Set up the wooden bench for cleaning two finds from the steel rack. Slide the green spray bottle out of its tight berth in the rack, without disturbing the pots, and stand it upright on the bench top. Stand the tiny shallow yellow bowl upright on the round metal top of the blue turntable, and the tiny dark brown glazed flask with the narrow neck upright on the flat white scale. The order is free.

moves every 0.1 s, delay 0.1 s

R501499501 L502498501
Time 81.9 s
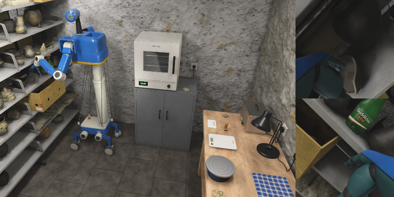C530 R246791921500600500402500519096t515488623i521606624m504606625e351750939 L194754825500600500598500481096t515512623i521394624m504394625e281736775

R503496504e500499508 L507496500
R505492510e502498515 L515491498
R508487515e505496517 L524487497
R511484520 L532483496
R511484519 L531483496
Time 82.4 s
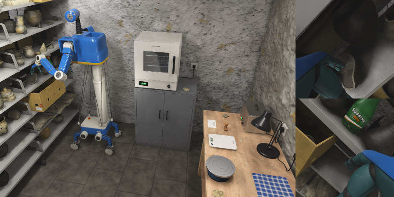C530 R248788925500600500402500519096t515488623i521606624m504606625e352749944 L200751824500600500598500481096t515512623i521394624m504394625e284735773

R509487516 L526486496
R505491509 L516492498
R502496505 L507496499
hold
hold
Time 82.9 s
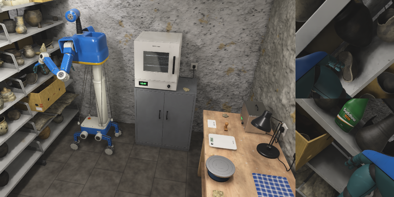C530 R251783931500600500402500519096t515488623i521606624m504606625e355747948 L209746822500600500598500481096t515512623i521394624m504394625e291733770

hold
hold
hold
L502498501
R502498501 L502497501
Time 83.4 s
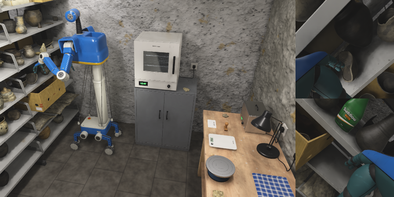C530 R251783931500600500402500519096t515488623i521606624m504606625e355747948 L209746822500600500598500481096t515512623i521394624m504394625e291733770

hold
hold
hold
B499502500
B494508500
B487517500
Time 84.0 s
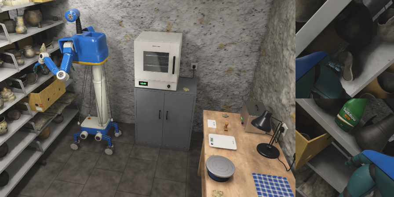C530 R251783931500600500402500519096t515488623i521606624m504606625e355747948 L209746822500600500598500481096t515512623i521394624m504394625e291733769

B480527499
B474536499
B468543499
B464548499
B461552499
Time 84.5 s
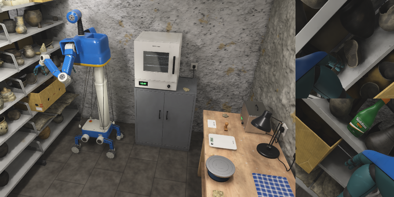C530 R259783916500600500402500519096t515488623i521606624m504606625e363747931 L217745807500600500598500481096t515512623i521394624m504394625e299733753

B459554499
B459554499
B461552499
L501498503 B463550499
B466544499
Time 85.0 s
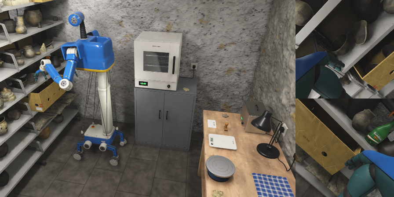C530 R275783883500600500402500519096t515488623i521606624m504606625e378747900 L232746775500600500598500481096t515512623i521394624m504394625e313733722

B472537500
B478529500
B485521500
B492511500
hold
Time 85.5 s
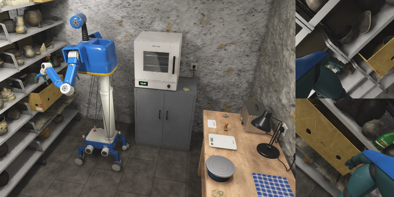C530 R285783861500600501402500520096t515488623i521606624m504606625e389747880 L243746753500600501598500480096t515512623i521394624m504394625e322734702

hold
hold
hold
hold
hold
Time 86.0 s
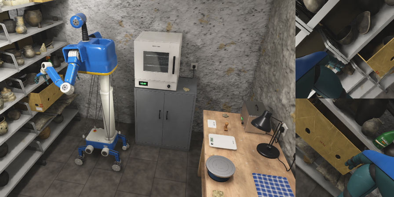C530 R285784864500600500402500520096t515488623i521606624m504606625e389747879 L242746755500600500598500480096t515512623i521394624m504394625e323734701

hold
hold
hold
hold
R498496506498502502500t500506501i500494501m500493500 L500489509502499501500t500494501i500506501m500507500
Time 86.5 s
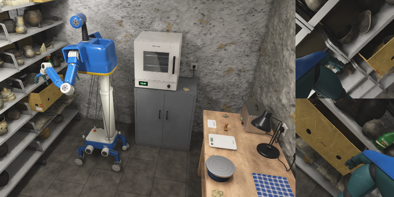C530 R285783862500600500402500520096t515488623i521606624m504606625e389747878 L242746753500600500598500480096t515512623i521394624m504394625e323733701

R495492511495504505500t500512501i500488501m500488500 L499480517505497502500t500489501i500512501m500512500
R491487516492506508500t500513501i500486501m500488500 L497469526509496502500t500487501i500514501m500512500
R489485520491507509500t500512500i500489500m500488500 L495462532511495502500t500488500i500511500m500512500
R487483523489508510500t500512500i500489500m500488500 L494456537512495503500t500490501i500505501m500503500
R486483524489508511500t500512500i500489500m500488500 L494456539512494504500t500497500i500502500m500504500
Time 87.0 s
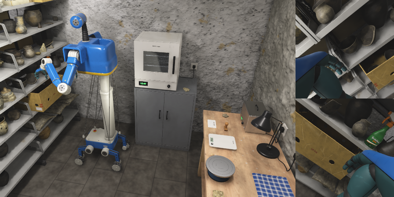C530 R280778868489599490404492528071t515504624i521589626m504590625e390746880 L240733765497599513599505487071t515496624i521411626m504410625e314735706

R485483525488509512500t500502500i500501500m500499500 L494455539512494503500t500488500i500507500m500504500
R486483524488509512500t500512499i500494499m500497499 L494455538512494503500t501475497i500516499m500510499e452486516
R486483524488509512500t500503500i500496500m500495500 L494455538513494503500t500497500i500501500m500502500e452472503
R486482523489509511500t500504500m500495500 L495456537513494504500t500511500i500493500m500498500e453463497
R486482523489509511500i500499500m500499500 L495456536513494504500e454461502
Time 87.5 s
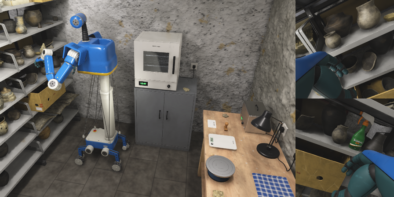C530 R271770880467590473413482545049t515516624i521579625m504580625e391745881 L236711785489594533599512499049t516481624i521419626m504415625e290730715

R486483522489509512500t501516497i500490498m500496499 L495456537513494503500e456462509
R486484522489509512500t500499500i500499500m500499500 L495456537513494503500e460464516
R486483523489509512500t500497500m500499500 L495456538513494503500e462463519
R486483523488509511500 L495456538513494503500e465466524
R486483523488509511500 L495456538513494504500e468464526
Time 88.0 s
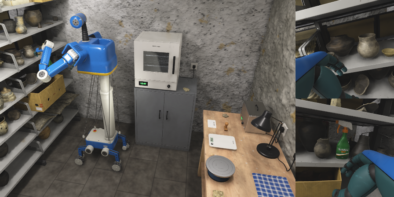C530 R263761891445575464425476562045t515518624i521577625m504578625e389746881 L232689804480584551598516513066t515494625i521412626m504413625e268711720

R486484522489509511500 L495456538513494504500e472469531
R486484522489509512500 L495456537513494504500e475474537
R486483521489509512500 L495456538513495503500e479478543
R485484521488510511500 L495457538513495503500e482478542
R485483521489510511500e484505498 L495457538513494504500
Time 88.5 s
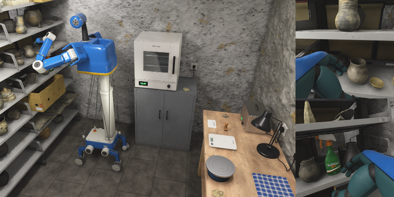C530 R254752902426555460441477577046t515517624i521577626m504578625e383749879 L229667825470569565595517526066t515494625i521412626m504413625e254696738

R485485521489509511500e485505503 L495457537513494504500
R486483521489509512500e485503505 L495455538513494504500
R486484521488509512500e483504502 L495456538513494504500
R485483520489509511500e480504499 L495457537513494504500
R485483520489509511500e475506492 L495458536513494504500
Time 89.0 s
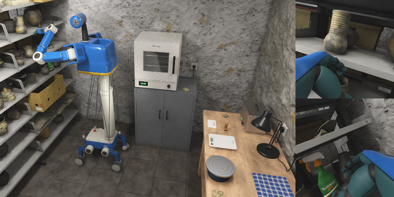C530 R247745912413533464457483589046t515517624i521577626m504578625e376752880 L225647843459553574591515539066t515494625i521412626m504413625e249682759

R486485518489509511500 L495459535513494503500
R487486515490508510500 L496462532512495503500
R490488511493506507500 L497469524509496503500
R493491508495504505500 L498478516507497503500
R497494503 L500487507
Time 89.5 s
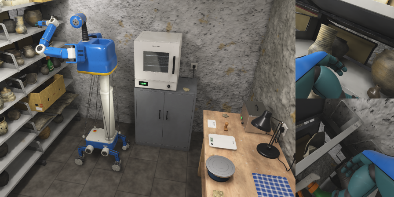C530 R239737922405512472471493596046t515517624i521577626m504578625e364754874 L222627861450536579586511550066t515494625i521412626m504413625e250670777

R500497500499501501500
hold
hold
hold
hold
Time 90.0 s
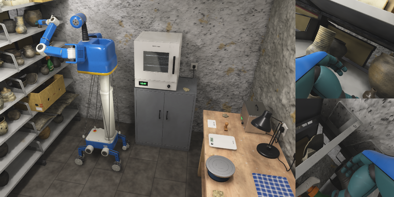C530 R238736923404509474473495596046t515517624i521577626m504578625e361755873 L222624863448533579585510551066t515494625i521412626m504413625e251669780

hold
R500498498 L501499497
R500497497 L501499496
hold
hold
hold
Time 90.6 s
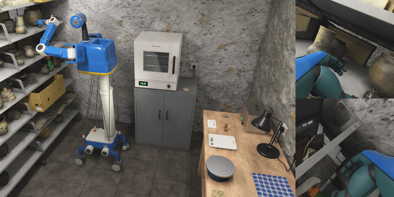C530 R238736923404509474473495596046t515517624i521577626m504578625e361755873 L222625862448533579585510551066t515494625i521412626m504413625e251669779

hold
R491501496
R479503492
R465506488
R457508486501501500500
R454509484
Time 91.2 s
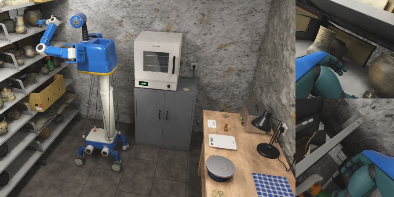C530 R230737921404509474473495596046t515517624i521577626m504578625e354755871 L222624862448533579585510551066t515494625i521412626m504413625e251669779

R456508484e461496494 L500499497
R464506487e469495501
R472503491e475495503
R477502493e479495501
R479502493e480495501
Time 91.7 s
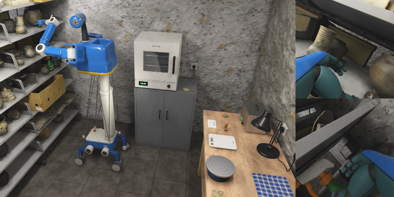C530 R209742915404509474474494596046t515517624i521577626m504578625e337753868 L221625862448533579585510551066t515494625i521412626m504413625e251669779

R480501493e481495501
R483500493e484495501
R489500495
hold
hold
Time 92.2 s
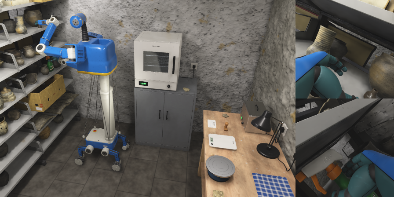C530 R200743912404509474474494596046t515517624i521577626m504578625e329751869 L221625862448533579585510551066t515494625i521412626m504413625e251669779

hold
hold
R501498499
R501498499
hold
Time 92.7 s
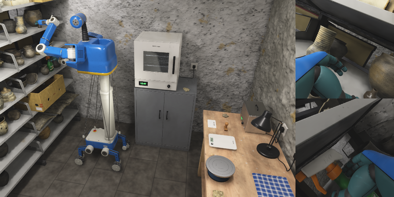C530 R200743912404509475474494596046t515517624i521577626m504578625e329751869 L222625862448533579585510551066t515494625i521412626m504413625e251669779

hold
hold
Rt500504501i500495500m500496501
hold
Rt500505500i500494500m500495500
Rt500505500i500494500m500494500
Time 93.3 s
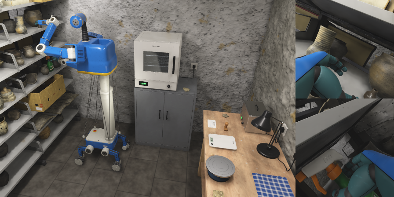C530 R200743912404509475474494596039t515520625i521573626m504574626e329751869 L222625862448533579585510551066t515494625i521412626m504413625e251669779

Rt500505500i500494500m500494500
Rt500504500i500494500m500495500
Rt500505500i500499500m500500499
Rt500505500i500501500
Rt500501500i500498500m500499500
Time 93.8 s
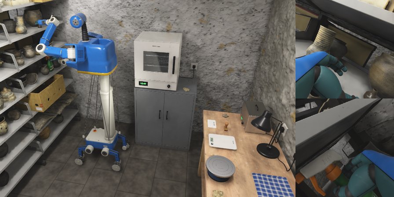C530 R200743912404509475474494596027t516526625i521567626m504569625e329751869 L222625862448533579585510551066t515494625i521412626m504413625e251669779

Rt500509497i500491498m500495499
Rt501519494i499485496m500492498
Rt502522493i499484495m500492498
R502498499t502522493i499484495m500492498
R508495498t502523493
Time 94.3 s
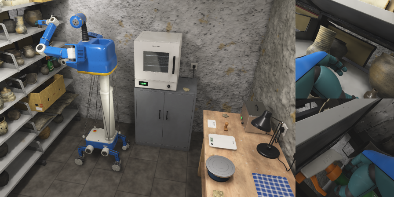C530 R200743912404509475474494596023t515528624i521565625m504567625e329751869 L221625862448533579585510551066t515494625i521412626m504413625e251669779

R515492497t502523492m500492497
R524492495t503524492e522506501
R532494493500500501500t504525491i500484494m500491497e530507500
R538494491e534507497
R541494491e535506495
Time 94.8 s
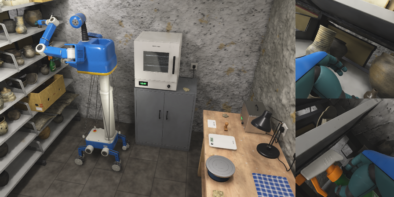C530 R210742911404509475474495596022t514529624i521564625m504567625e337753868 L221625862449533579585510551066t515494625i521412626m504413625e251669779

R540494489500499501500
R539496488500497501500
R538496486500494500500
R539497483501491500500
R538496479501486501500
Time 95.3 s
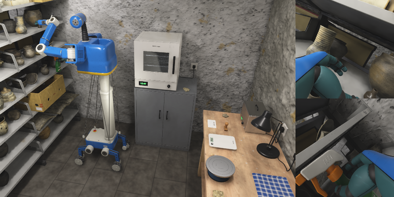C530 R229741905405509470469495595022t514529624i521564625m504567625e357755868 L221625862449533579585510551066t515494625i521412626m504413625e251669779

R537497476500483501500
R534497476500482500500
R529498478500484500500
R522497482500487500500t506525491
R515497486500490500500
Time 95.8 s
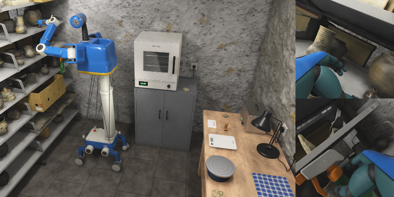C530 R245741894415509448447494585022t514528624i521564625m504567625e380748889 L222625862449533579585510551066t515494625i521412626m504413625e251669779

R508497492
hold
hold
hold
hold
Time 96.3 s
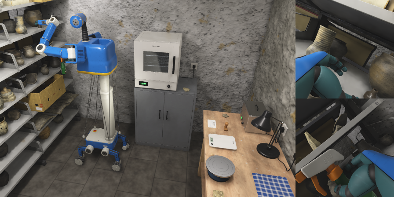C530 R248741890420509441440495580022t515529624i521564625m504567625e384744896 L221625862449533579585510551066t515494625i521412626m504413625e251669779

hold
L498501506
R502497498 L492505515
L485511526
L482513532e504500515
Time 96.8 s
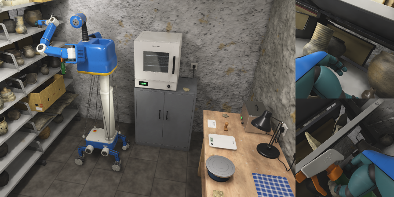C530 R249741890420509441440494580022t515529624i521564625m504567625e384743896 L220626865448533579585510551066t515494625i521412626m504413625e251669781

Re499499501 L481514534e504491512
L482513531501500500500e503482508
L485511524e503484507
L488507517e504491509
Re499499503 L491507514e505496511
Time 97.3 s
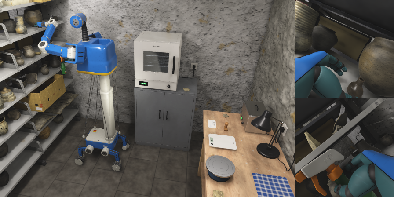C530 R249741891420509441440494580022t515529624i521564625m504567625e384744896 L209634883448533579585510551066t515494625i521412626m504413625e253665786

L491507514
L492505513
L493506512
L496503506
hold
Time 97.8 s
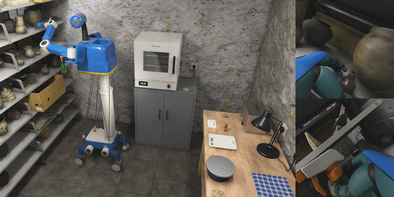C530 R249741891420509441440494580022t515529624i521564625m504567625e384743896 L204638891449533579585510551066t515494625i521412626m504413625e256664791

hold
Rt504525491m501491496
hold
hold
hold
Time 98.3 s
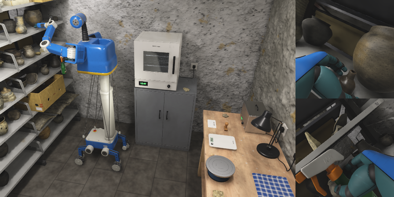C530 R249741890420509441440494580022t515528624i521564625m505566625e384743896 L204638891449532579585510551066t515494625i521412626m504413625e256664792

L503497498
hold
L503497497
hold
hold
hold
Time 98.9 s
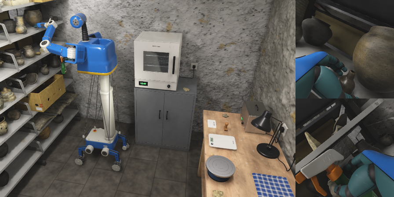C530 R249741891420509441440494580022t515528624i521564625m505566625e384743896 L204638891449532579585510551066t515494625i521412626m504413625e256664792

L502498497t500495500i500503500m500505500
L502498496
L503498496t500495500m500505500
Lt500496500i500503500m500505500
Lt500496500i500503500m500505500
Lt500496500i500504500m500505500
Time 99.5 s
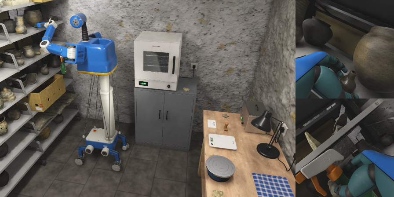C530 R249741890420509441440494580022t515528624i521564625m505566625e384743896 L204638890449532579585510551055t516488625i521416626m504420625e256664792

Lt500496500i500504500m500505500
Lt499496500i500504500m500505500
Lt499496500i500505500m500505500
Lt500496500i500506500m500505500
L502498497t500496500i500506500m500505500
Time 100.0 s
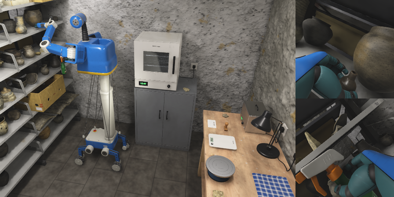C530 R249741891420509441440494580022t515528624i521564625m505566625e384743896 L204638890449532579585510551042t515482625i521423626m504427625e256664792

Lt500501500i500506500m500499500
Li500507500m500499500
Li500507500
Li500507500
L502497497t500495499i500503499m500502499
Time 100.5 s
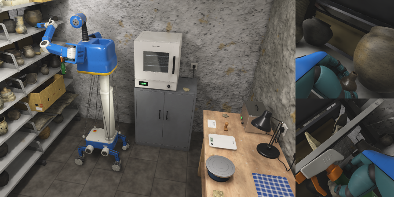C530 R249741890420509441440494580022t515528624i521564625m505566625e384743896 L204638890449532579585510551039t515483625i521432626m504427626e256664791

L505492496t501491499i500503498m500503499
L508486493
L516487484t501492499i500505499m500502500
L523492474t501492499i500506499m500503500
L528495464e490505476
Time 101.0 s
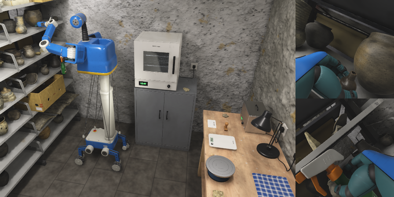C530 R249741891420509441440495580022t515528624i521564625m505566625e384743896 L208634887449532579585510551035t515481624i521432625m504429625e255663790

L530497460t500491499i499506499m500503499
L530502458t501490499i499507499m500503499
L529508459t501489498i499507498
L525518460500501500500
Rt505525491m500490496 L519529461500502499500i500507498e494527465
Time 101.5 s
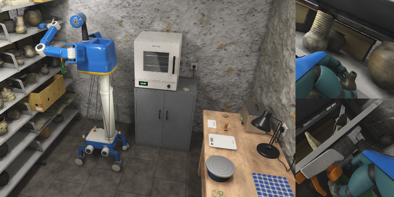C530 R249741890420509441440494580022t515528624i521564625m505566625e384743896 L220635870449532580585510551035t515481625i521433626m504429625e250669777

L513540462500503499500e496534459
L508544465500504500500e500537458
L505548466500504500500e504540456
L505548467500503500500
L505548468500503500500
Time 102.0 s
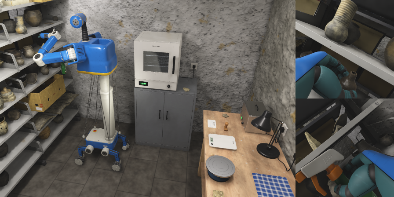C530 R249741891420509441440494580022t516528624i521564625m505566625e384743897 L226655852453532582588510547035t515481624i521433625m504429625e249686757

L505547468500503500500e517536453
L505547468499504500500e521532450
L505547468500504500500t501490499e526528451
L505548468500503500500t500491499i500506499e530527449
L505547468500503500500t500493499i500505499e534522451
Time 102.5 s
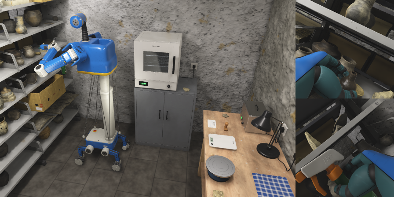C530 R249741891420509441440494580022t516528624i521564625m505566625e384743897 L228683836458532585591510541035t515481624i521433625m504429625e258704733

L505546469500503500500e535518453
L505541472500503500500t501492499e534513458
L504532478500503500500e528508469
L503522485e520504479
L502511492
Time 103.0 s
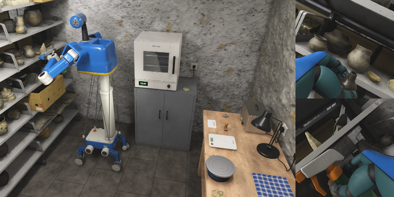C530 R249741890420509441440494580022t516528624i521564625m505566625e384743897 L229703823463532587593510536035t515481625i522433626m504429625e275712711

hold
L501499499
hold
hold
L502498499
hold
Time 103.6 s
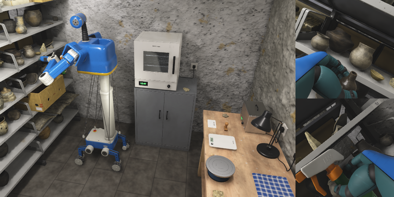C530 R249741890420509441440494580022t516528624i521564625m505566625e384743897 L229706821463532587593510536035t515481625i522433626m504429625e278712708

L502498500
L501498501
hold
hold
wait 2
B499502504
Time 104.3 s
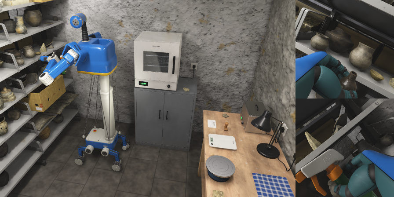C530 R249741890420509441440494580022t516528624i521564625m505566625e384743897 L229706822463532587593510536035t515481625i522433626m504429625e277713709

B498506510
B497511517
B496515525
B494519532
B493523539
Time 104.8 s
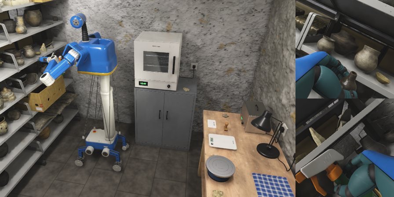C530 R245742883423509437436495577022t516528624i521564625m505566624e381743894 L229706814459533585591510540035t515481625i522433626m504429625e282712701

B492526546
B490530553
B488533559
B487536564
B487538568
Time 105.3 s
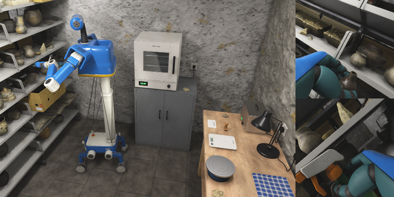C530 R236741845435509424424495565022t516528624i521564625m505566624e368743880 L232706774445533577583510555035t515481625i522433626m504429625e305712674

B486542573
B485544576
B483545581
B483546583
B482548586
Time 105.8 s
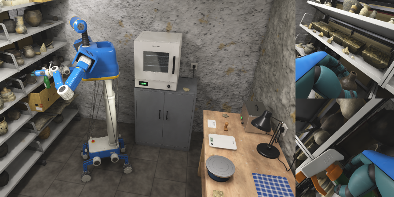C530 R235741788457509410410495542022t516528624i521564625m505566624e353743857 L250706719427533560565510575035t515481625i522433626m504429625e346712641

B482549586
L504498501 B482550588
B483549587
B482548586
B482548586
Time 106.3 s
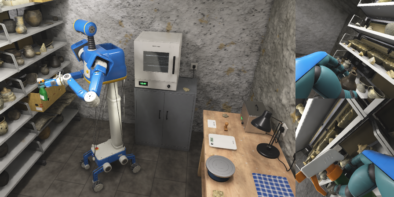C530 R254741723487509401401494512022t516528624i521564625m505566624e343743826 L290706662412532534538510592035t515481625i522433626m504429625e404712618

R502497503499500500500 B483547584
B483547583
B483545579
B485543575
B486540571
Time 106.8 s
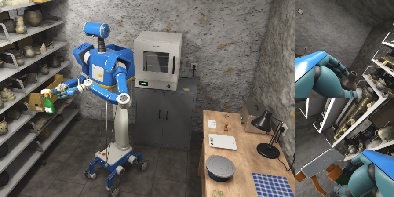C530 R285741674515509401401495485022t516528624i521564625m505566624e344743794 L337706625406532508512510599035t515481625i522433626m504429625e465712615

B487537566
B488534561
B490531555
B491528549
B492524542
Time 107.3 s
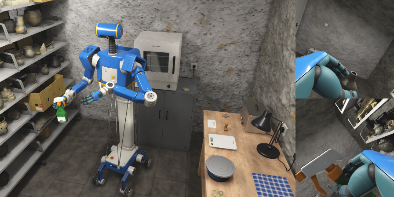C530 R328741636540509409409494460022t516528624i521564625m505566624e352743771 L390706602407532483486509599035t515481625i522433626m504429625e510713624

B493520536
B495516529
B496512521
B498509514
B499504507
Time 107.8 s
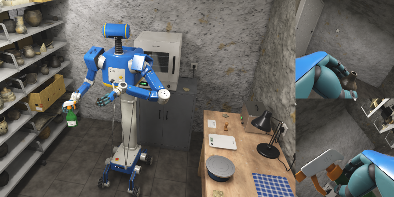C530 R350741623551509414414494449022t516528624i521564625m505566624e357743759 L417706597409532472474510596035t515481625i522433626m504429625e533713634

B502501505
R498498502 B505500508
B511501515
B516502523
B521504530
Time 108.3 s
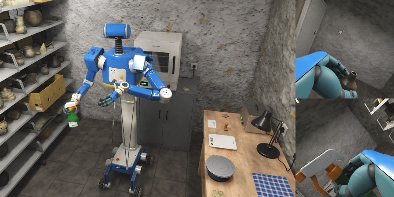C530 R354741619554508416416495446022t516528624i521564625m505566624e357743754 L421705595411532469470510595035t515481625i522433626m504429625e537713635

B524505537
B529506544
B534506551
B538507557
B541507563
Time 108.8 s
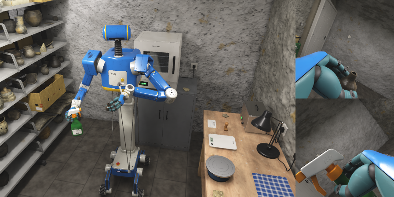C530 R369741593565508425425495434022t516528624i521564625m505566624e353743728 L439706579416532457457510590035t515481625i522433626m504429625e548712635

B544508567
Lt502492499i499505499 B547509571
B551510577
B552511579
B554512583
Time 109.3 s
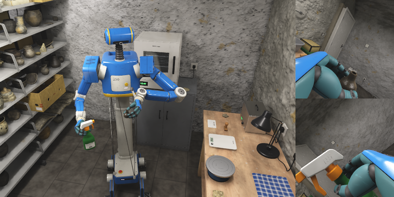C530 R399741558580508441441495419022t516528624i521564625m505566624e355743681 L470706560428533439439510578035t516481625i521433626m504429625e567712639

B556512585
B556512586
B558512587
B558513588
B558512588
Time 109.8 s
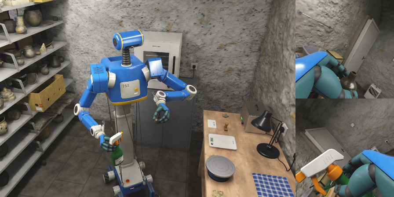C530 R458741520595508471471495404022t516528624i521564625m505566624e373743626 L525706545452533419416510554035t516481625i521433626m504429625e588712651

B556512586
B556512586
Lt500492499 B555512584
B552511580
B550510577
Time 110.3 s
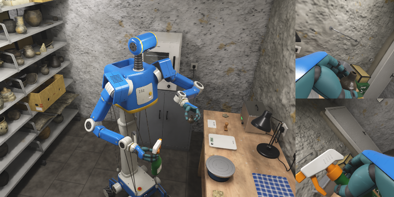C530 R522741503600508502502495400022t516528624i521564625m505566624e408743578 L577706548479533408404510525035t516481625i521433626m504429625e604712669

B548510572
Rt503525492i499484495 B546509569
B542508564
B538507558
B535507553
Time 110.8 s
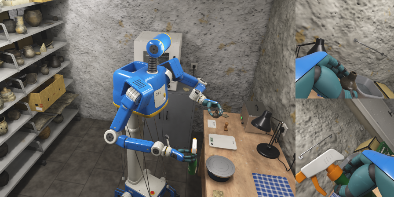C530 R572741505596508525526495404022t515528624i521564625m505566624e447743549 L616706561502533405400510501035t516481625i521433626m504429625e613712686

B530506546
B526504539
Lt499492499 B522503533
B517502526
Rt505525491 B512502519
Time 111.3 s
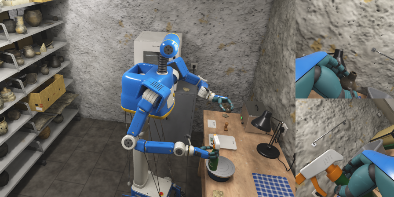C530 R610741515590509542543495410022t515528624i521564625m504566624e475743536 L642706578519532407402510483035t515481625i521433626m504429625e617713698

B507501511
hold
hold
hold
hold
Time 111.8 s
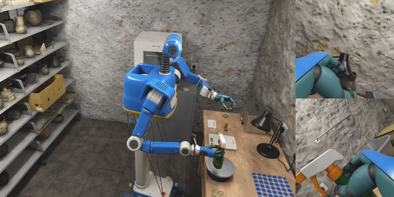C530 R617741518589509546546495412022t515528624i521564625m504566624e481743533 L647706582522532408403510480035t514481625i521433626m504429625e617713701

hold
hold
hold
hold
hold
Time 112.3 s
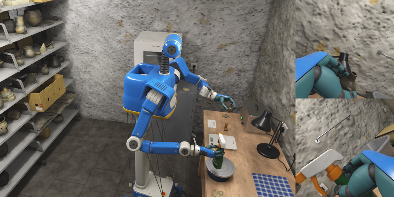C530 R616741517589509546546495411022t515528624i521564625m504566624e481743533 L646706582523532408403510480035t514481625i521433626m504429625e617713701

R501499510500499500500 L500508506
R506501519500498500500 L503520511
R512503530500496500500 L506533517500501500500e480506521
R515504538500495500500 L508540521e477505524
R517505545500494500500 L510547524500502500500t502492499e472509523
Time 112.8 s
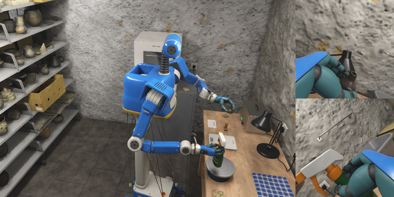C530 R618742522588508547548495412022t515528624i521564625m504566624e484745536 L647711584522533408403510480035t514481625i521433626m504429625e613714706

R518506547500494500500 L510549524e465519519
R519506547500494500500 L510550524500501500500e462523515
R518506546500494500500 L510549523500501500500e460526509
R518506546500494500500 L510549522500501500500e457529504
R518507545499494500500 L510549522500501500500e458530498
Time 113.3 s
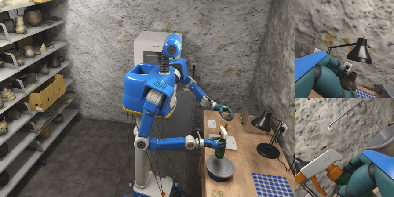C530 R628746544583508556556495418022t515528624i521564625m504566624e493751544 L653736595520533408402510482035t515481625i521433626m504429625e595723715

R518506545500494500500 L509549522t500490498m500503498e459530493
R518507545500493500500 L510549523500501500500t500489498i500506498m500504498e460529487
R517511543500494500500 L510549522t500489498e463528482
R515515538500495500500 L510549522499501499500i500507498e468526476
R510521529500496500500 L509550522500501499500t501489498e472526471
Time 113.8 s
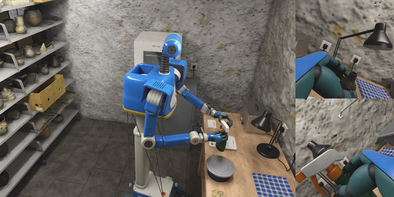C530 R638751567576509564565495424022t516528624i521564625m504566624e504754552 L659762606518533407402509485034t515481624i521433625m504429624e575738711

R506524518500497500500 L509550521e477524467
R502529509 L508548520500501500500e485521464
R500530503 L507545516e494517464
R499532500 L504542511e500513467
R498531499 L502537505e504510470
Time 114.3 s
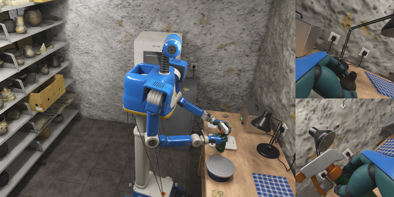C530 R643765579573509568569495427022t516528624i521564625m504566624e509755556 L665790618516532407401510487034t515481624i521433625m504429624e565749694

R498525499 L500530502e506507475
R498519500 L499524500e507505479
R498513500 L498518500e507503484
R498509500 L498512500e506502489
R498504500 L499506500501501500500t501491499i499505499e504501494
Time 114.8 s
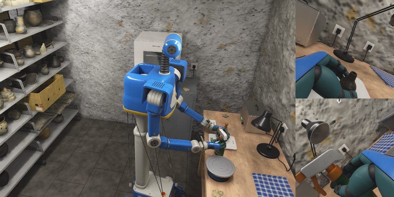C530 R643779579573509568569495427022t516528624i521564625m504566624e512755556 L666805619516532407401510487034t515481624i521433625m504429624e567752682

R498500500 Lt501492499i499504499m501503499e502501498
Lt500492499
L498499500t500491499i500505499
Lt499492499
Lm500503500
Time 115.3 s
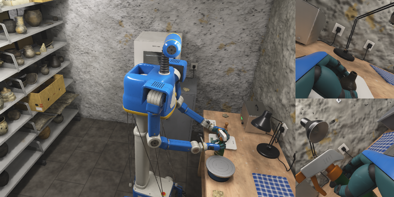C530 R642780579573509568569495427022t516528624i521564625m504566624e513755556 L666807620515532407401510488035t516481624i521433625m505429624e568753681

Lt500491499
R498499498 Lt500490498i499506498m500504499
Lt500489498i499507499
hold
hold
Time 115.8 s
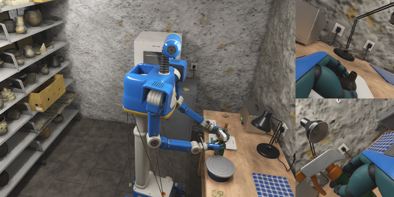C530 R642780579573509568569495427022t516528624i521564625m505566624e513755556 L665807620515533407401510488035t515481624i521433625m505429625e568753681

Li500507498
hold
Rt502513497i500492498m500495499 Lt500495499i500503499m500502499
Rt499500500i500499500m500499500 Lt500499500i499500500m500500501
Rt500498500i500502500m500502500 Lt500502500i499498500m500498500
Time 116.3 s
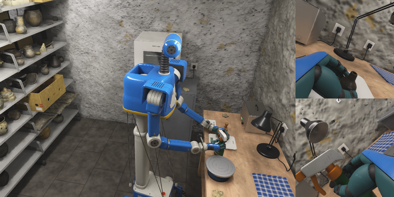C530 R642780579573509568569495427022t516528624i521564625m505566625e513755556 L665807620515533407401510488035t515481624i521433626m505429625e568753681

Rt500497500i500504500m500504500 Lt500504500i500496500m500496500
Rt500491500i500512500m500511500 Lt500510500i500484500m500489500
Rt500489499i500512499m500510500 Lt500515500i500476499m500485500
Ri500508499m500506500 Lt500509500i500484499
Rt500497500i500503500 Lt500503500i500495499
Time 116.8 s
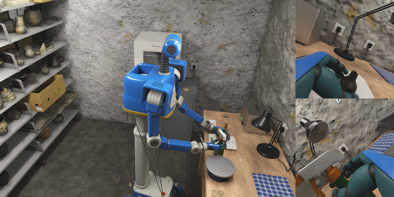C530 R642780579573509568569495427042t516518625i521575625m504575625e513755556 L665808620515533407401510488059t515491625i521417626m505418625e568753681

Rt500501500
Li500502500
hold
L499498500
hold
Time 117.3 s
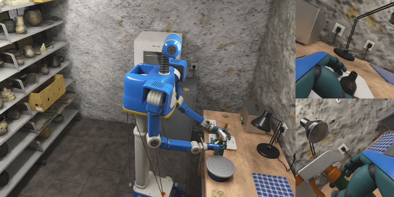C530 R642780578573509568569495427047t516516624i521578625m504577625e513755556 L665807620515533407401510488067t515494625i521412625m505412625e568753681

hold
R495497496 L498495502
R488496489 L498490506m499500500
R479494481 L497485511
R473493476 L496482514
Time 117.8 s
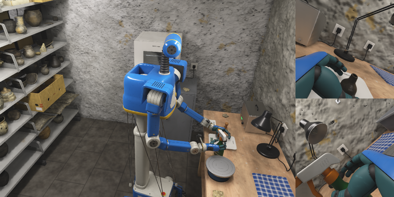C530 R640780576573509568569495427047t516516624i521578625m504577625e511755554 L666805621515533407401510488067t515494625i521412625m504412625e567753682

R472490473 L495480514
R474485472498501500500 L495479514
R480476473496504501500 L495478513
R487464474493507502500 L493477510500499499500
R494454476491509503500 L491473507
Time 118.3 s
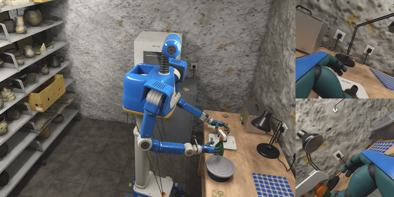C530 R628772562575513565566493425047t516516624i521578625m504577625e497752546 L664796628515533407401510488067t515494625i521412625m504412625e563750694

R497448477489510504500 L488467503500498498500
R499447478489511504500 L485463501500498497500
R500447478489511504500e504502517 L484461499501498497500
R500447477489511504500 L484460497501498497500
R501447477489511504500e515503497 L484460497501498497500
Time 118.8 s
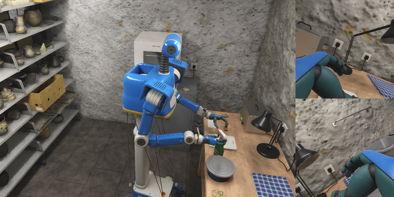C530 R628747550583529547553483417047t516516624i521578625m504577625e492752554 L657779629520534408402514484067t515494625i521412625m504412625e556744706

R501448477489511504500e520503483 L483461497501498497500
R501447477489511504500e527503479 L483460497501498497500
R500448477490511504500e533504485 L483461496500498497500
R500447478489511504500e540503485 L484460496500498497500
R500447478489511505500e546499478 L484460497501498497500
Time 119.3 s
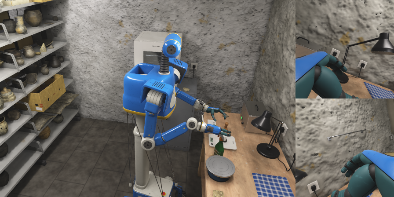C530 R628722538587542524539470413047t516516624i521578625m504577625e504754548 L650760628525534409404519480067t515494625i521412625m504412625e553735718

R501448478489511505500e551495475 L484461498501498497500
R501450479489510504500 L485464497501498497500e503481517
R501453479490510504500 L486468497e504484514
R500460483492508504500 L489474498500499498500e503487511
R500469487494506503500 L492481499500499498500
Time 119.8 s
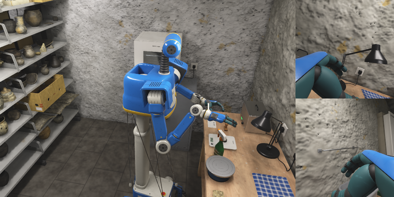C530 R629698526586551500526456414047t516516624i521578625m504577625e528751537 L643742627529534411405523478067t515494625i521412625m504412625e554725728

R499480492495504501500 L494487499
R498491496 L496493499
R497497499500501500500 L497497499
hold
R499499500500500500500
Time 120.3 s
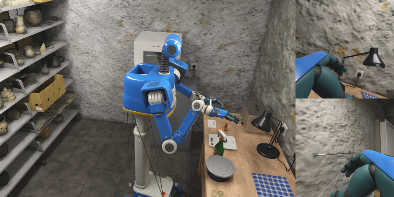C530 R629691523584553493523453415047t516516624i521578625m504577625e538748533 L641738627531534411406524477067t515494625i521412625m504412625e555723730

hold
hold
L499499499
L499499498
R499499499
hold
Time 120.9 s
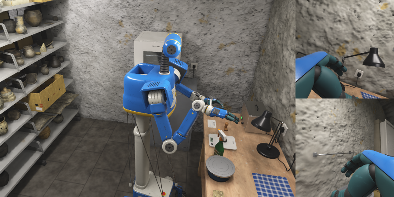C530 R630691523584553493523452415047t516516624i521578625m504577625e539748533 L641738627531534411406524477067t515494625i521412625m504412625e555723729

hold
hold
B499500499
B497499494
B493499488
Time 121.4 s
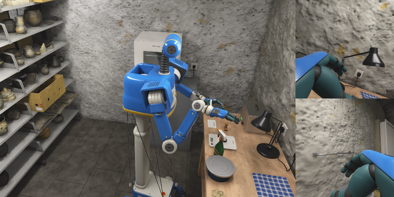C530 R629691523584553493523452415047t516516624i521578625m504577625e538748533 L641738626530534411406524477067t515494625i521412625m504412625e555723729

B488498480
R495498499 B483497473
B479496466
B475496459
B471496453
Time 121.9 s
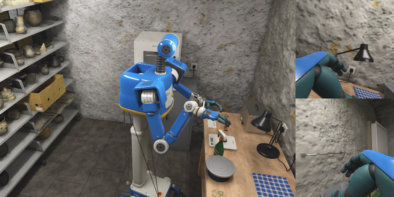C530 R612691515583553485515452413047t516516624i521578625m504577625e525748533 L634739616522534409404524486067t515494625i521412625m504412625e557723728

B468496448
B465495442
B461495435
L498498501 B458495431
B455495426
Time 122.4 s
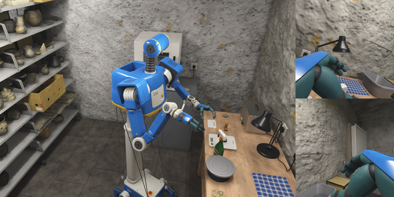C530 R571691502578553468496453412047t516516624i521578625m504577625e491748538 L613739597502534406403524506067t515494625i521412625m504412625e561723723

B454494424
B451494420
B449494417
B448495414
B447494414
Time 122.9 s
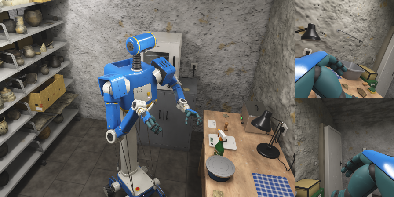C530 R518691499568553449474453416047t516516624i521578625m504577625e446748557 L583738580478534409408524531067t515494625i521412625m504412625e564723714

B446494412
B447494413
B447495412
B447494413
B447494414
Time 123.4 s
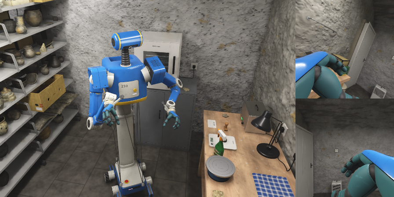C530 R454691515549553431449453428047t516516624i521578625m504577625e404748592 L541738571451534420422525558067t515494625i521412625m504412625e566723704

B449494417
B451495419
B454495423
B455495426
B458495431
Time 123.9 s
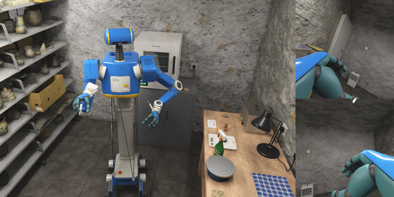C530 R401691548526553419430453447047t516516624i521578625m504577625e377748635 L501738575429534438443525578067t515494625i521412625m504412625e564723694

B460495435
B465495441
B468495446
B471496452
B475496459
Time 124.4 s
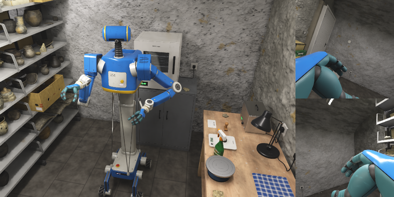C530 R369691582507553415420453464047t516516624i521578625m504577625e365748673 L473738586417534456462525589067t515494625i521412625m504412625e561723688

B479497466
B483497472
B487498479
B492499486
hold
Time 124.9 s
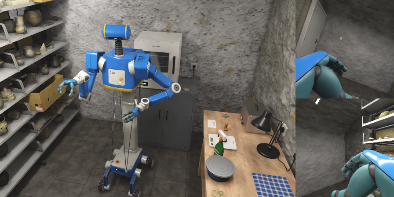C530 R356691602496553415416452474047t516516624i521578625m504577625e362748693 L459738594412534466473525593067t515494625i521412625m504412625e559723685

B500498496
B502496492
B504492485
B506489477
B508485469
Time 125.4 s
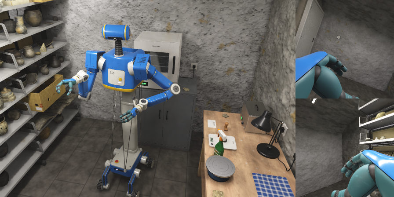C530 R352691605493553416415452477047t516516624i521578625m504577625e360748697 L455739594411534469476524594067t515494625i521412625m504412625e557723681

B509482463
B511478456
B512475449
B513473444
B514470439
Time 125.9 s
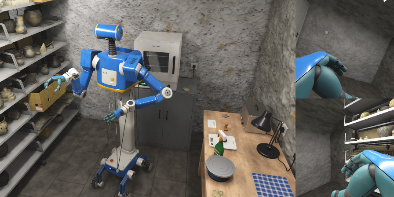C530 R321691622480553418413452491047t516516624i521578625m504577625e347748709 L421738593407534484492524597067t515494625i521412625m504412625e539723665

B515467433
B516465428
B517463424
B518461421
B518459418
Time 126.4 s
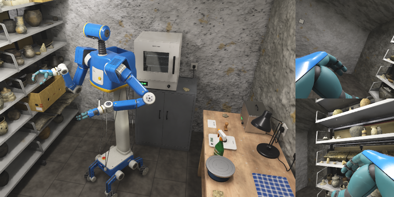C530 R281691656460553426413452513047t516516624i521578625m504577625e329748733 L371738603406534508517524596067t515494625i521412625m504412625e504723643

B519458415
B519457413
B519457413
B519456411
B519457413
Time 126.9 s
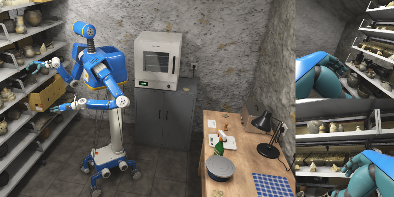C530 R246691710439553442421452539047t516516624i521578625m504577625e315748768 L315739632413534537546524586067t515494625i521412625m504412625e455723629

B519458414
B519458414
B518459416
B517460421
B517462423
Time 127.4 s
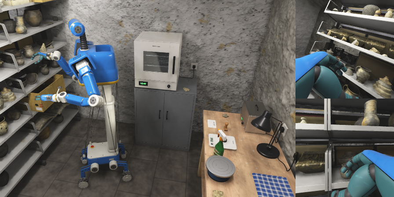C530 R229691772424553463437453562047t516516624i521578625m504577625e313748806 L271739677429534561570524568067t515494625i521412625m504412625e403723631

B517464427
B516466430
B515468436
B513472442
B512474447
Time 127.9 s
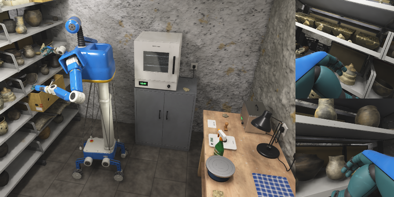C530 R230691825417553483455453576047t516516624i521578625m504577625e320748837 L247738722446534577584524548067t515494625i521412625m504412625e362723645

B511478453
B510480459
B508484467
B506487474
B505491481
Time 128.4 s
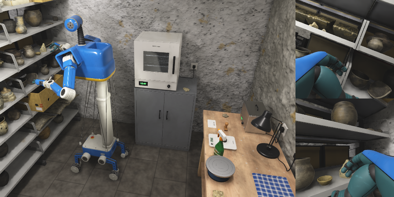C530 R237691855415553496467453582047t516516624i521578625m504577625e328748855 L238738752459534584591524534067t515494625i521412625m504412625e338723658

B503495488
hold
hold
R500498496t500499500i500501500m500502500
R493498499499498498500t500487500i500513500m500514500
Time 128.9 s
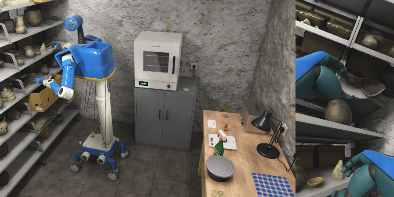C530 R239691861415553499469453583047t516516624i521578625m504577625e331748859 L237738757461534586592524532067t515494625i521412625m504412625e333723662

R484499502497496496500t499479500i500521500m500521500
R475499506496494494500m500517500
R468500507495493493500
R465500507495492492500t500497500
R463500506495492491500e470480510
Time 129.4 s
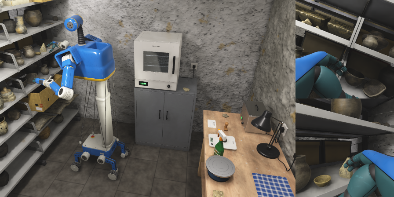C530 R228692861421560488458461582088t515495624i521599625m504598625e322744860 L237738756461534586592524532067t515494625i521412625m504412625e333723662

R464500506496492490500
R464501506497492490500
R465503505497493490500
R466504505497494490500
R471505504497494491500
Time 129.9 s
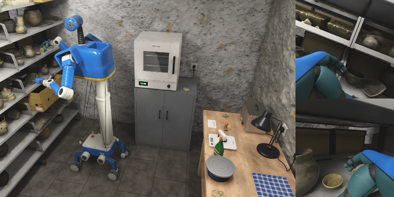C530 R209694864435572474441475577089t515495624i521599625m504598625e308733864 L237738756461534586592524532067t515494625i521412625m504412625e333723662

R477505504498495493500
R483505502499496494500
R488505501499497495500
R491505500499498495500
R491506500499498495500
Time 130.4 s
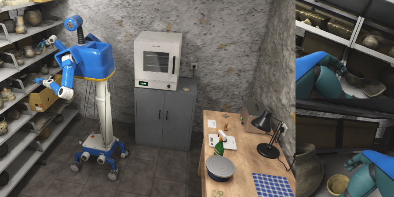C530 R199698864447578467433486573089t515495624i521599625m504598625e299725865 L237738756461534586592524532067t515494625i521412625m504412625e333723662

R491507499499498494500
R492508499500498495500
R493509499500499495500
R494510499500499495500
R495508498499498495500
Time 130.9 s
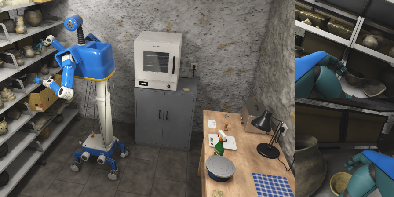C530 R194702864456583465430493571089t515495624i521599625m504598625e296721865 L237738756461534586592524532067t515494625i521412625m504412625e333723662

R496508498500498495500
hold
R500501500500500499500
hold
hold
hold
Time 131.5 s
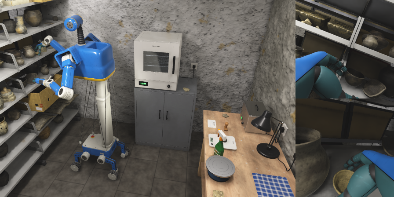C530 R192706863461585464428497570089t515495624i521599625m504598625e294719865 L237738756461534586592524532067t515494625i521412625m504412625e333723662

hold
hold
R502498502
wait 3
R502499503t500505500i500495500m500494500
R502499504
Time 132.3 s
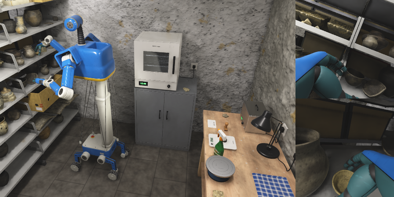C530 R193705863461585464428497570089t515495624i521599625m504598625e294719865 L237738756461534586592524532067t515494625i521412625m504412625e333723662

Ri500496500m500495500
Rt500504500i500496500m500495500
Rt500504500i500496500m500495500
Rt500504500i500496500m500495500
Rt500504500i500496500m500495500
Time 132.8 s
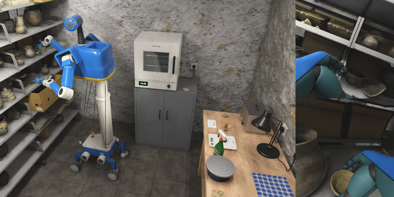C530 R193706864461585464428497570073t515502625i521591625m504589625e294719865 L237738756461534586592524532067t515494625i521412625m504412625e333723662

Rt500504500i500496500m500495500
Rt500504500i500495500m500495500
Rt500504500i500495500m500495500
Rt500504500i500495500m500495500
Rt500504500i500495500m500495500
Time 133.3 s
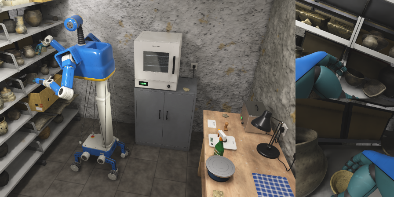C530 R193706864461585464428497570062t515507625i521585625m505583625e294719865 L237738756461534586592524532067t515494625i521412625m504412625e333723662

Rt500499500i500495500m499500500
Rt500499500i500495500
Rt500504500i500499500m500499500
R502498501t501510500i500498500m500497500
R503491501t501514499i500495499m500496499
R505484500t501511499
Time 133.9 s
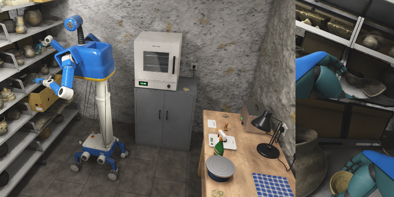C530 R193706864461585464428497570055t515509625i521580626m504579625e294719865 L237738756461534586592524532067t515494625i521412625m504412625e333723662

R511482499500501500500t500511499i500492499m500494499
R519486497t500510499
R531490495500503500500
R543493493500504500500
R550494492500504500500
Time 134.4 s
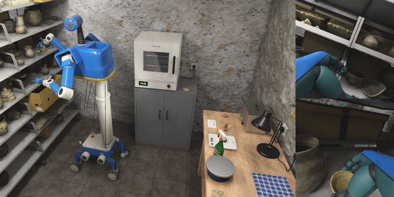C530 R198700863461585464429497571053t515511624i521580625m504579625e295720866 L237738756461534586592524532067t515494625i521412625m504412625e333723662

R553496491500504500500e519518504
R554500492500505500500
R552507495500506499500
R545520502500508499500
R537533509500509499500
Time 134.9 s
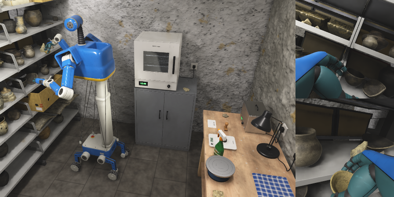C530 R225699859457585469437496577053t515511624i521579625m504578625e305730867 L237738756461534586592524532067t515494625i521412625m504412625e333723662

R531542514499509499500
R527544515499509500500
R524545515500509500500
R524544515500509500500
R523541514500509499500e547517494
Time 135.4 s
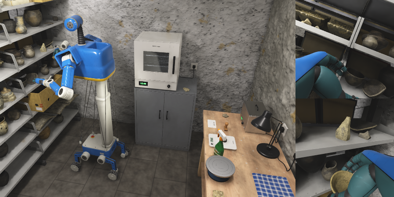C530 R240720865453585475450497586053t515511624i521579625m504578625e328745864 L237738756461534586592524532067t515494625i521412625m504412625e333723662

R520537513500508499500e542513494
R516529510500507500500e533509494
R511520507500505500500
R506510504
hold
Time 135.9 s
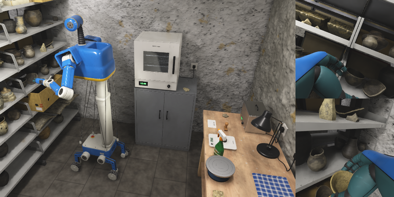C530 R248737871450585482461497592053t515511624i521579625m504578625e347751860 L237738756461534586592524532067t515494625i521412625m504412625e333723662

hold
hold
hold
hold
B499501503
B498504509
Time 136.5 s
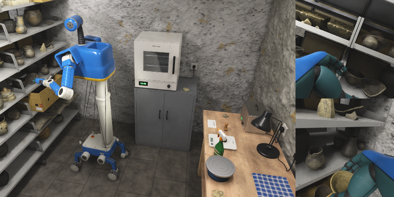C530 R248738871450585482462497592053t515511624i521579625m504578625e347751860 L237738756461534586592524532067t515494625i521412625m504412625e333723662

B497508516
B495511524
B493514531
B491517537
B490521543
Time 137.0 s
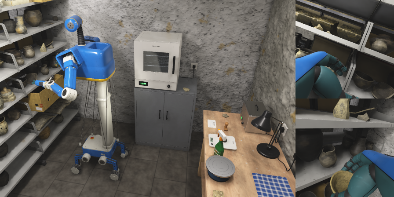C530 R243738860452585478455498589053t515511624i521579625m504578625e343751855 L240738745455534583589524538067t515494625i521412625m504412625e342723656

B488523549
R502498498 B486526556
B485527561
B484529565
R503497499500500501500 B482531570
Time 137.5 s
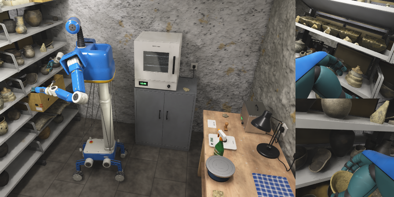C530 R233738823457585470440498580053t515511624i521579625m504578625e332751837 L251738709441534573581524554067t515494625i521412625m504412625e368723641

B481534574
B480536579
B480537581
B479538584
B478539586
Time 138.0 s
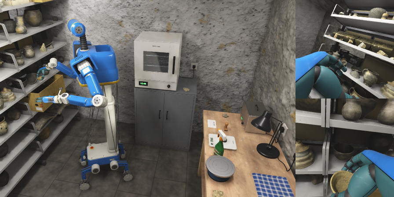C530 R233738762467585458419497558053t515511624i521579625m504578625e323751808 L283738658422534552561524575067t515494625i521412625m504412625e410723630

R503498500 B478539587
B477540589
B477540589
B477539588
B478538586
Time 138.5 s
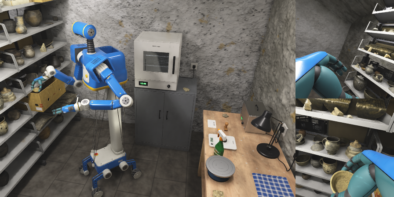C530 R252738700482585450404497529053t515511624i521579625m504578625e323751773 L332738618409534525534524591067t515494625i521412625m504412625e462723631

B478538585
B478538584
B479537581
B481535578
B482533574
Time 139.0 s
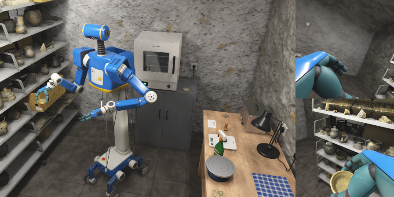C530 R287738650498585447400497499053t515511624i521579625m504578625e333751741 L388738596406534497505524597067t515494625i521412625m504412625e508723647

B483531569
B484529564
B485527559
B486525555
B488522549
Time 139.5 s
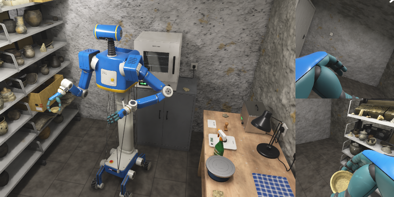C530 R324738620510585448403497476053t515511624i521579625m504578625e347751718 L436738591410534474482524595067t515494625i521412625m504412625e540723670

B490519542
B492517536
B494514530
B495510522
B496507516
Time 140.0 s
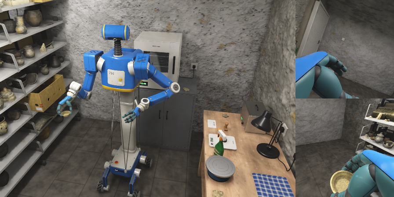C530 R348738607517585450407497463053t515511624i521579625m504578625e359751706 L463738594414534462469524592067t515494625i521412625m504412625e557723687

B498504508
B501501504
B504500506
B508500513
B513501520
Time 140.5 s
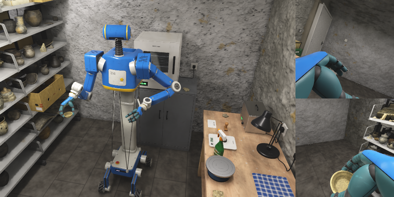C530 R352738603519585450409497460053t515511624i521579625m504578625e361751703 L467738594415534459466525591067t515494625i521412625m504412625e560723691

B518502527
B523503535
B527503541
B531503547
Rt499510500i499493500m501495499 B535503553
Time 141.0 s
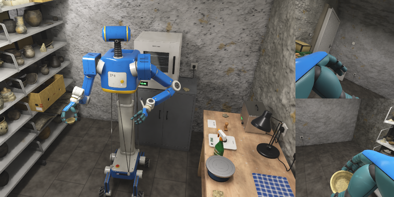C530 R363738585524585452413497450053t515511624i521579625m504578625e362751684 L478738588420534451457525587067t515494625i521412625m504412625e560723694

B538504559
B541505564
B545506569
Rt501511499i499493499 B548506574
B551507578
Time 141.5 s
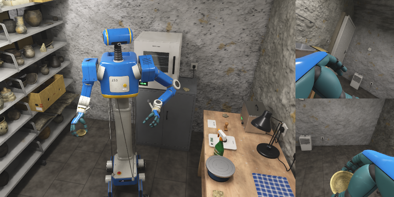C530 R395738546535585460428497431053t514511624i521579626m504578625e369751647 L506738576434534433437525574067t515494625i521412625m504412625e560723699

B552507580
B553507582
B554508585
B555508587
B556508587
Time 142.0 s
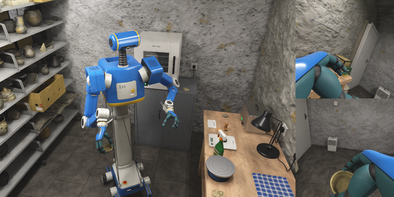C530 R441738513545585471449497414053t514511624i520579626m504578625e391751600 L540738572455534418420524555067t515494625i521412625m504412625e559723706

B557508588
B557508588
B555508586
B555508586
Rt502511500 B554507583
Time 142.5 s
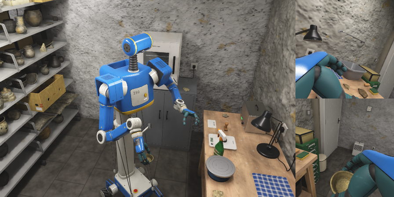C530 R510738491552585488481497402053t514511624i520579626m504578625e429751559 L583738581485534407406524524067t515494625i521412625m504412625e555723713

B553507581
B550507577
B547506573
B544505570
B541505564
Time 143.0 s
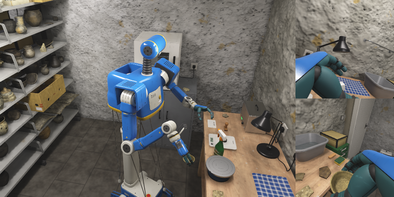C530 R569738493553585503510497400053t515511625i520579626m504578625e474751534 L614738599512534407403524497067t515494625i521412625m504412625e550723717

B539505560
B535504553
B531503548
B526503541
B522502535
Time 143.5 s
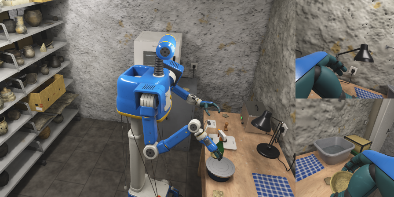C530 R610738504551585513529497404053t515511625i520579626m504578625e509751524 L633738616530534411406524477067t515494625i521412625m504412625e546723720

B518502527
B514501521
B508501514
B504500507
hold
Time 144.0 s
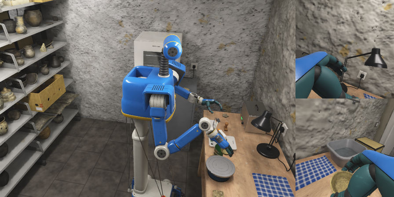C530 R625738511550585517537497407053t515511625i520579626m504578625e525751523 L639739625537534414408524470067t515494625i521412625m504412625e544723721

R497498499t499511499i500493499
hold
hold
hold
hold
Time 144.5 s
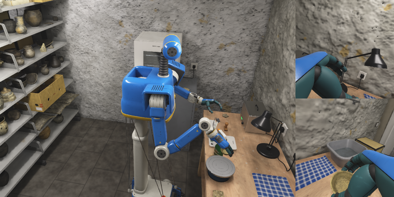C530 R625738510550585517537497407053t514511624i521579625m504578625e526751523 L638738625538534414408524470067t515494625i521412625m504412625e544723721

hold
hold
R499507505500499500500
R501517511500498500500t502511499
R503529518500496500500
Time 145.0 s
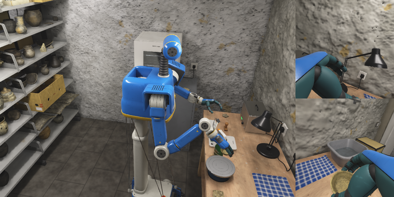C530 R625740512550585518538497407053t514511624i521579625m504578625e525751523 L638738625538534414408524470067t515494625i521412625m504412625e544723721

R505536522500495500500
R505540525500495500500
R505541526500495500500e483503512
R505543526500495500500e485502510
R505543526500495499500e488502510
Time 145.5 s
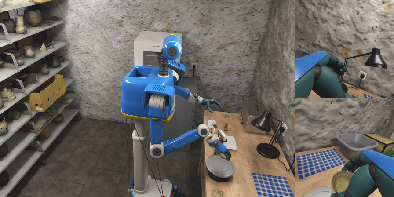C530 R629760524548585522545497411053t515511624i521579625m504578625e517753530 L638738625538534414408524470067t515494625i521412625m504412625e544723721

R505542525500495499500
R504541523500495500500
R503537517500496500500e496500504
R501533510e497499497
R500527503
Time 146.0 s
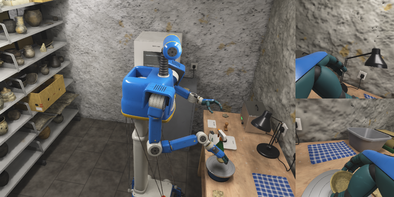C530 R631781535547585525552497415053t515511624i521579625m504578625e513754535 L638738625538534414408524470067t515494625i521412625m504412625e544723721

R499521500
R498515500t499511500e499499497
R498511500e500499493
hold
hold
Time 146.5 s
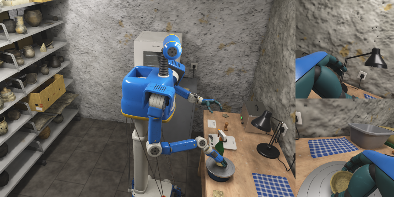C530 R632790535547585525552497415053t514511624i521579625m504578625e512754533 L638738625538534414408524470067t515494625i521412625m504412625e544723721

hold
hold
hold
R499499500
Rt501511499
hold
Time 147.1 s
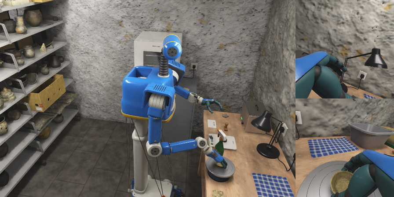C530 R632790535547585525552497415053t514511625i521579625m504578625e513754533 L638738625538534414408524470067t515494625i521412625m504412625e544723721

R499499500
hold
hold
Rt501505500i500497500m500497500
Rt499500500i500499500m500499500
Rt500498500i500502500m500502500
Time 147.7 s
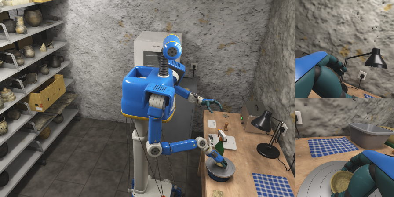C530 R632790536547585525552497415055t514509624i521580626m504579625e513754533 L638738625538534414408524470067t515494625i521412625m504412625e544723721

Rt500496500i500504500m500504500
Rt500491500i500512500m500513500
Rt500484500i500517500m500518500
Rt500490500i500513500m500514500
Rt501496500m500506500
hold
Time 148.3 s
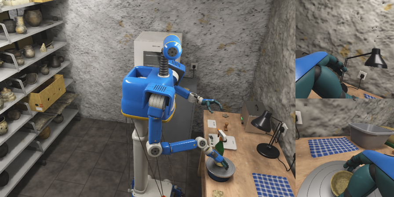C530 R632790536547585525552497415087t514495625i521598626m504597626e513754533 L638738625538534414408524470067t515494625i521412625m504412625e544723721

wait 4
R499498499
hold
hold
R496493499
R492484497
R489476494
R487473493
R483471493501500499500
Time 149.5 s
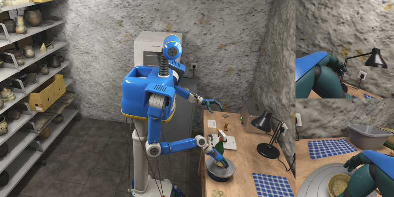C530 R629785535547585525552497415087t515495625i521598626m504597626e511754532 L639738625538534414408524470067t515494625i521412625m504412625e544723721

R478470494502500497500e480495490
R471468494503500496500
R463464494503499494500
R459463493504500493500
R459464494504500493500
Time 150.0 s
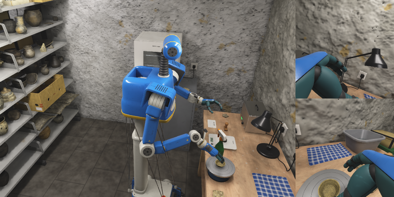C530 R618770532551581528552497415087t515495625i521598626m504597626e498751528 L639738625537534414408524470067t515494625i521412625m504412625e544723721

R465468495504500493500
R474476497503500495500
R484485498502500497500e481489496
hold
R498498499
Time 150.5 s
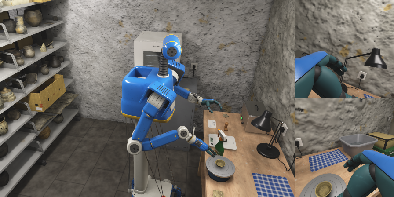C530 R602756530559574532552496414087t515495625i521598626m504597626e481744527 L638738625538534414408525470067t515494625i521412625m504412625e544723721

hold
hold
hold
hold
hold
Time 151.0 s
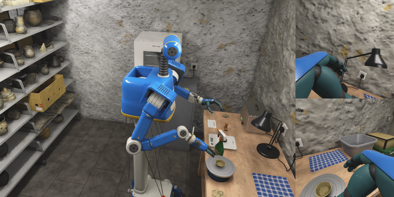C530 R602755530559574532552496415087t515495625i521598626m504597626e480743526 L638738625538534414408524470067t515494625i521412625m504412625e544723721

hold
hold
hold
hold
hold
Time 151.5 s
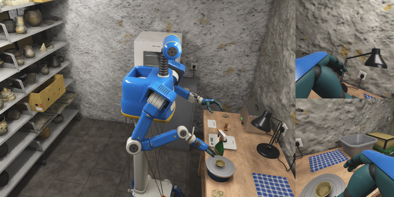C530 R602755530559574532552496415087t515495625i521598626m504597626e480743526 L638738625538534414408524470067t515494625i521412625m504412625e544723721

hold
hold
hold
hold
hold
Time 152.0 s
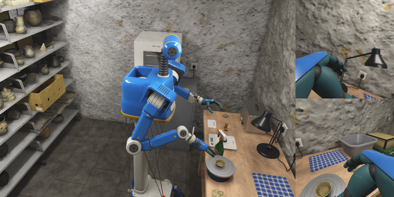C530 R602755530559574532552496415087t515495625i521598626m504597626e480743526 L638738625538534414408524470067t515494625i521412625m504412625e544723721

done
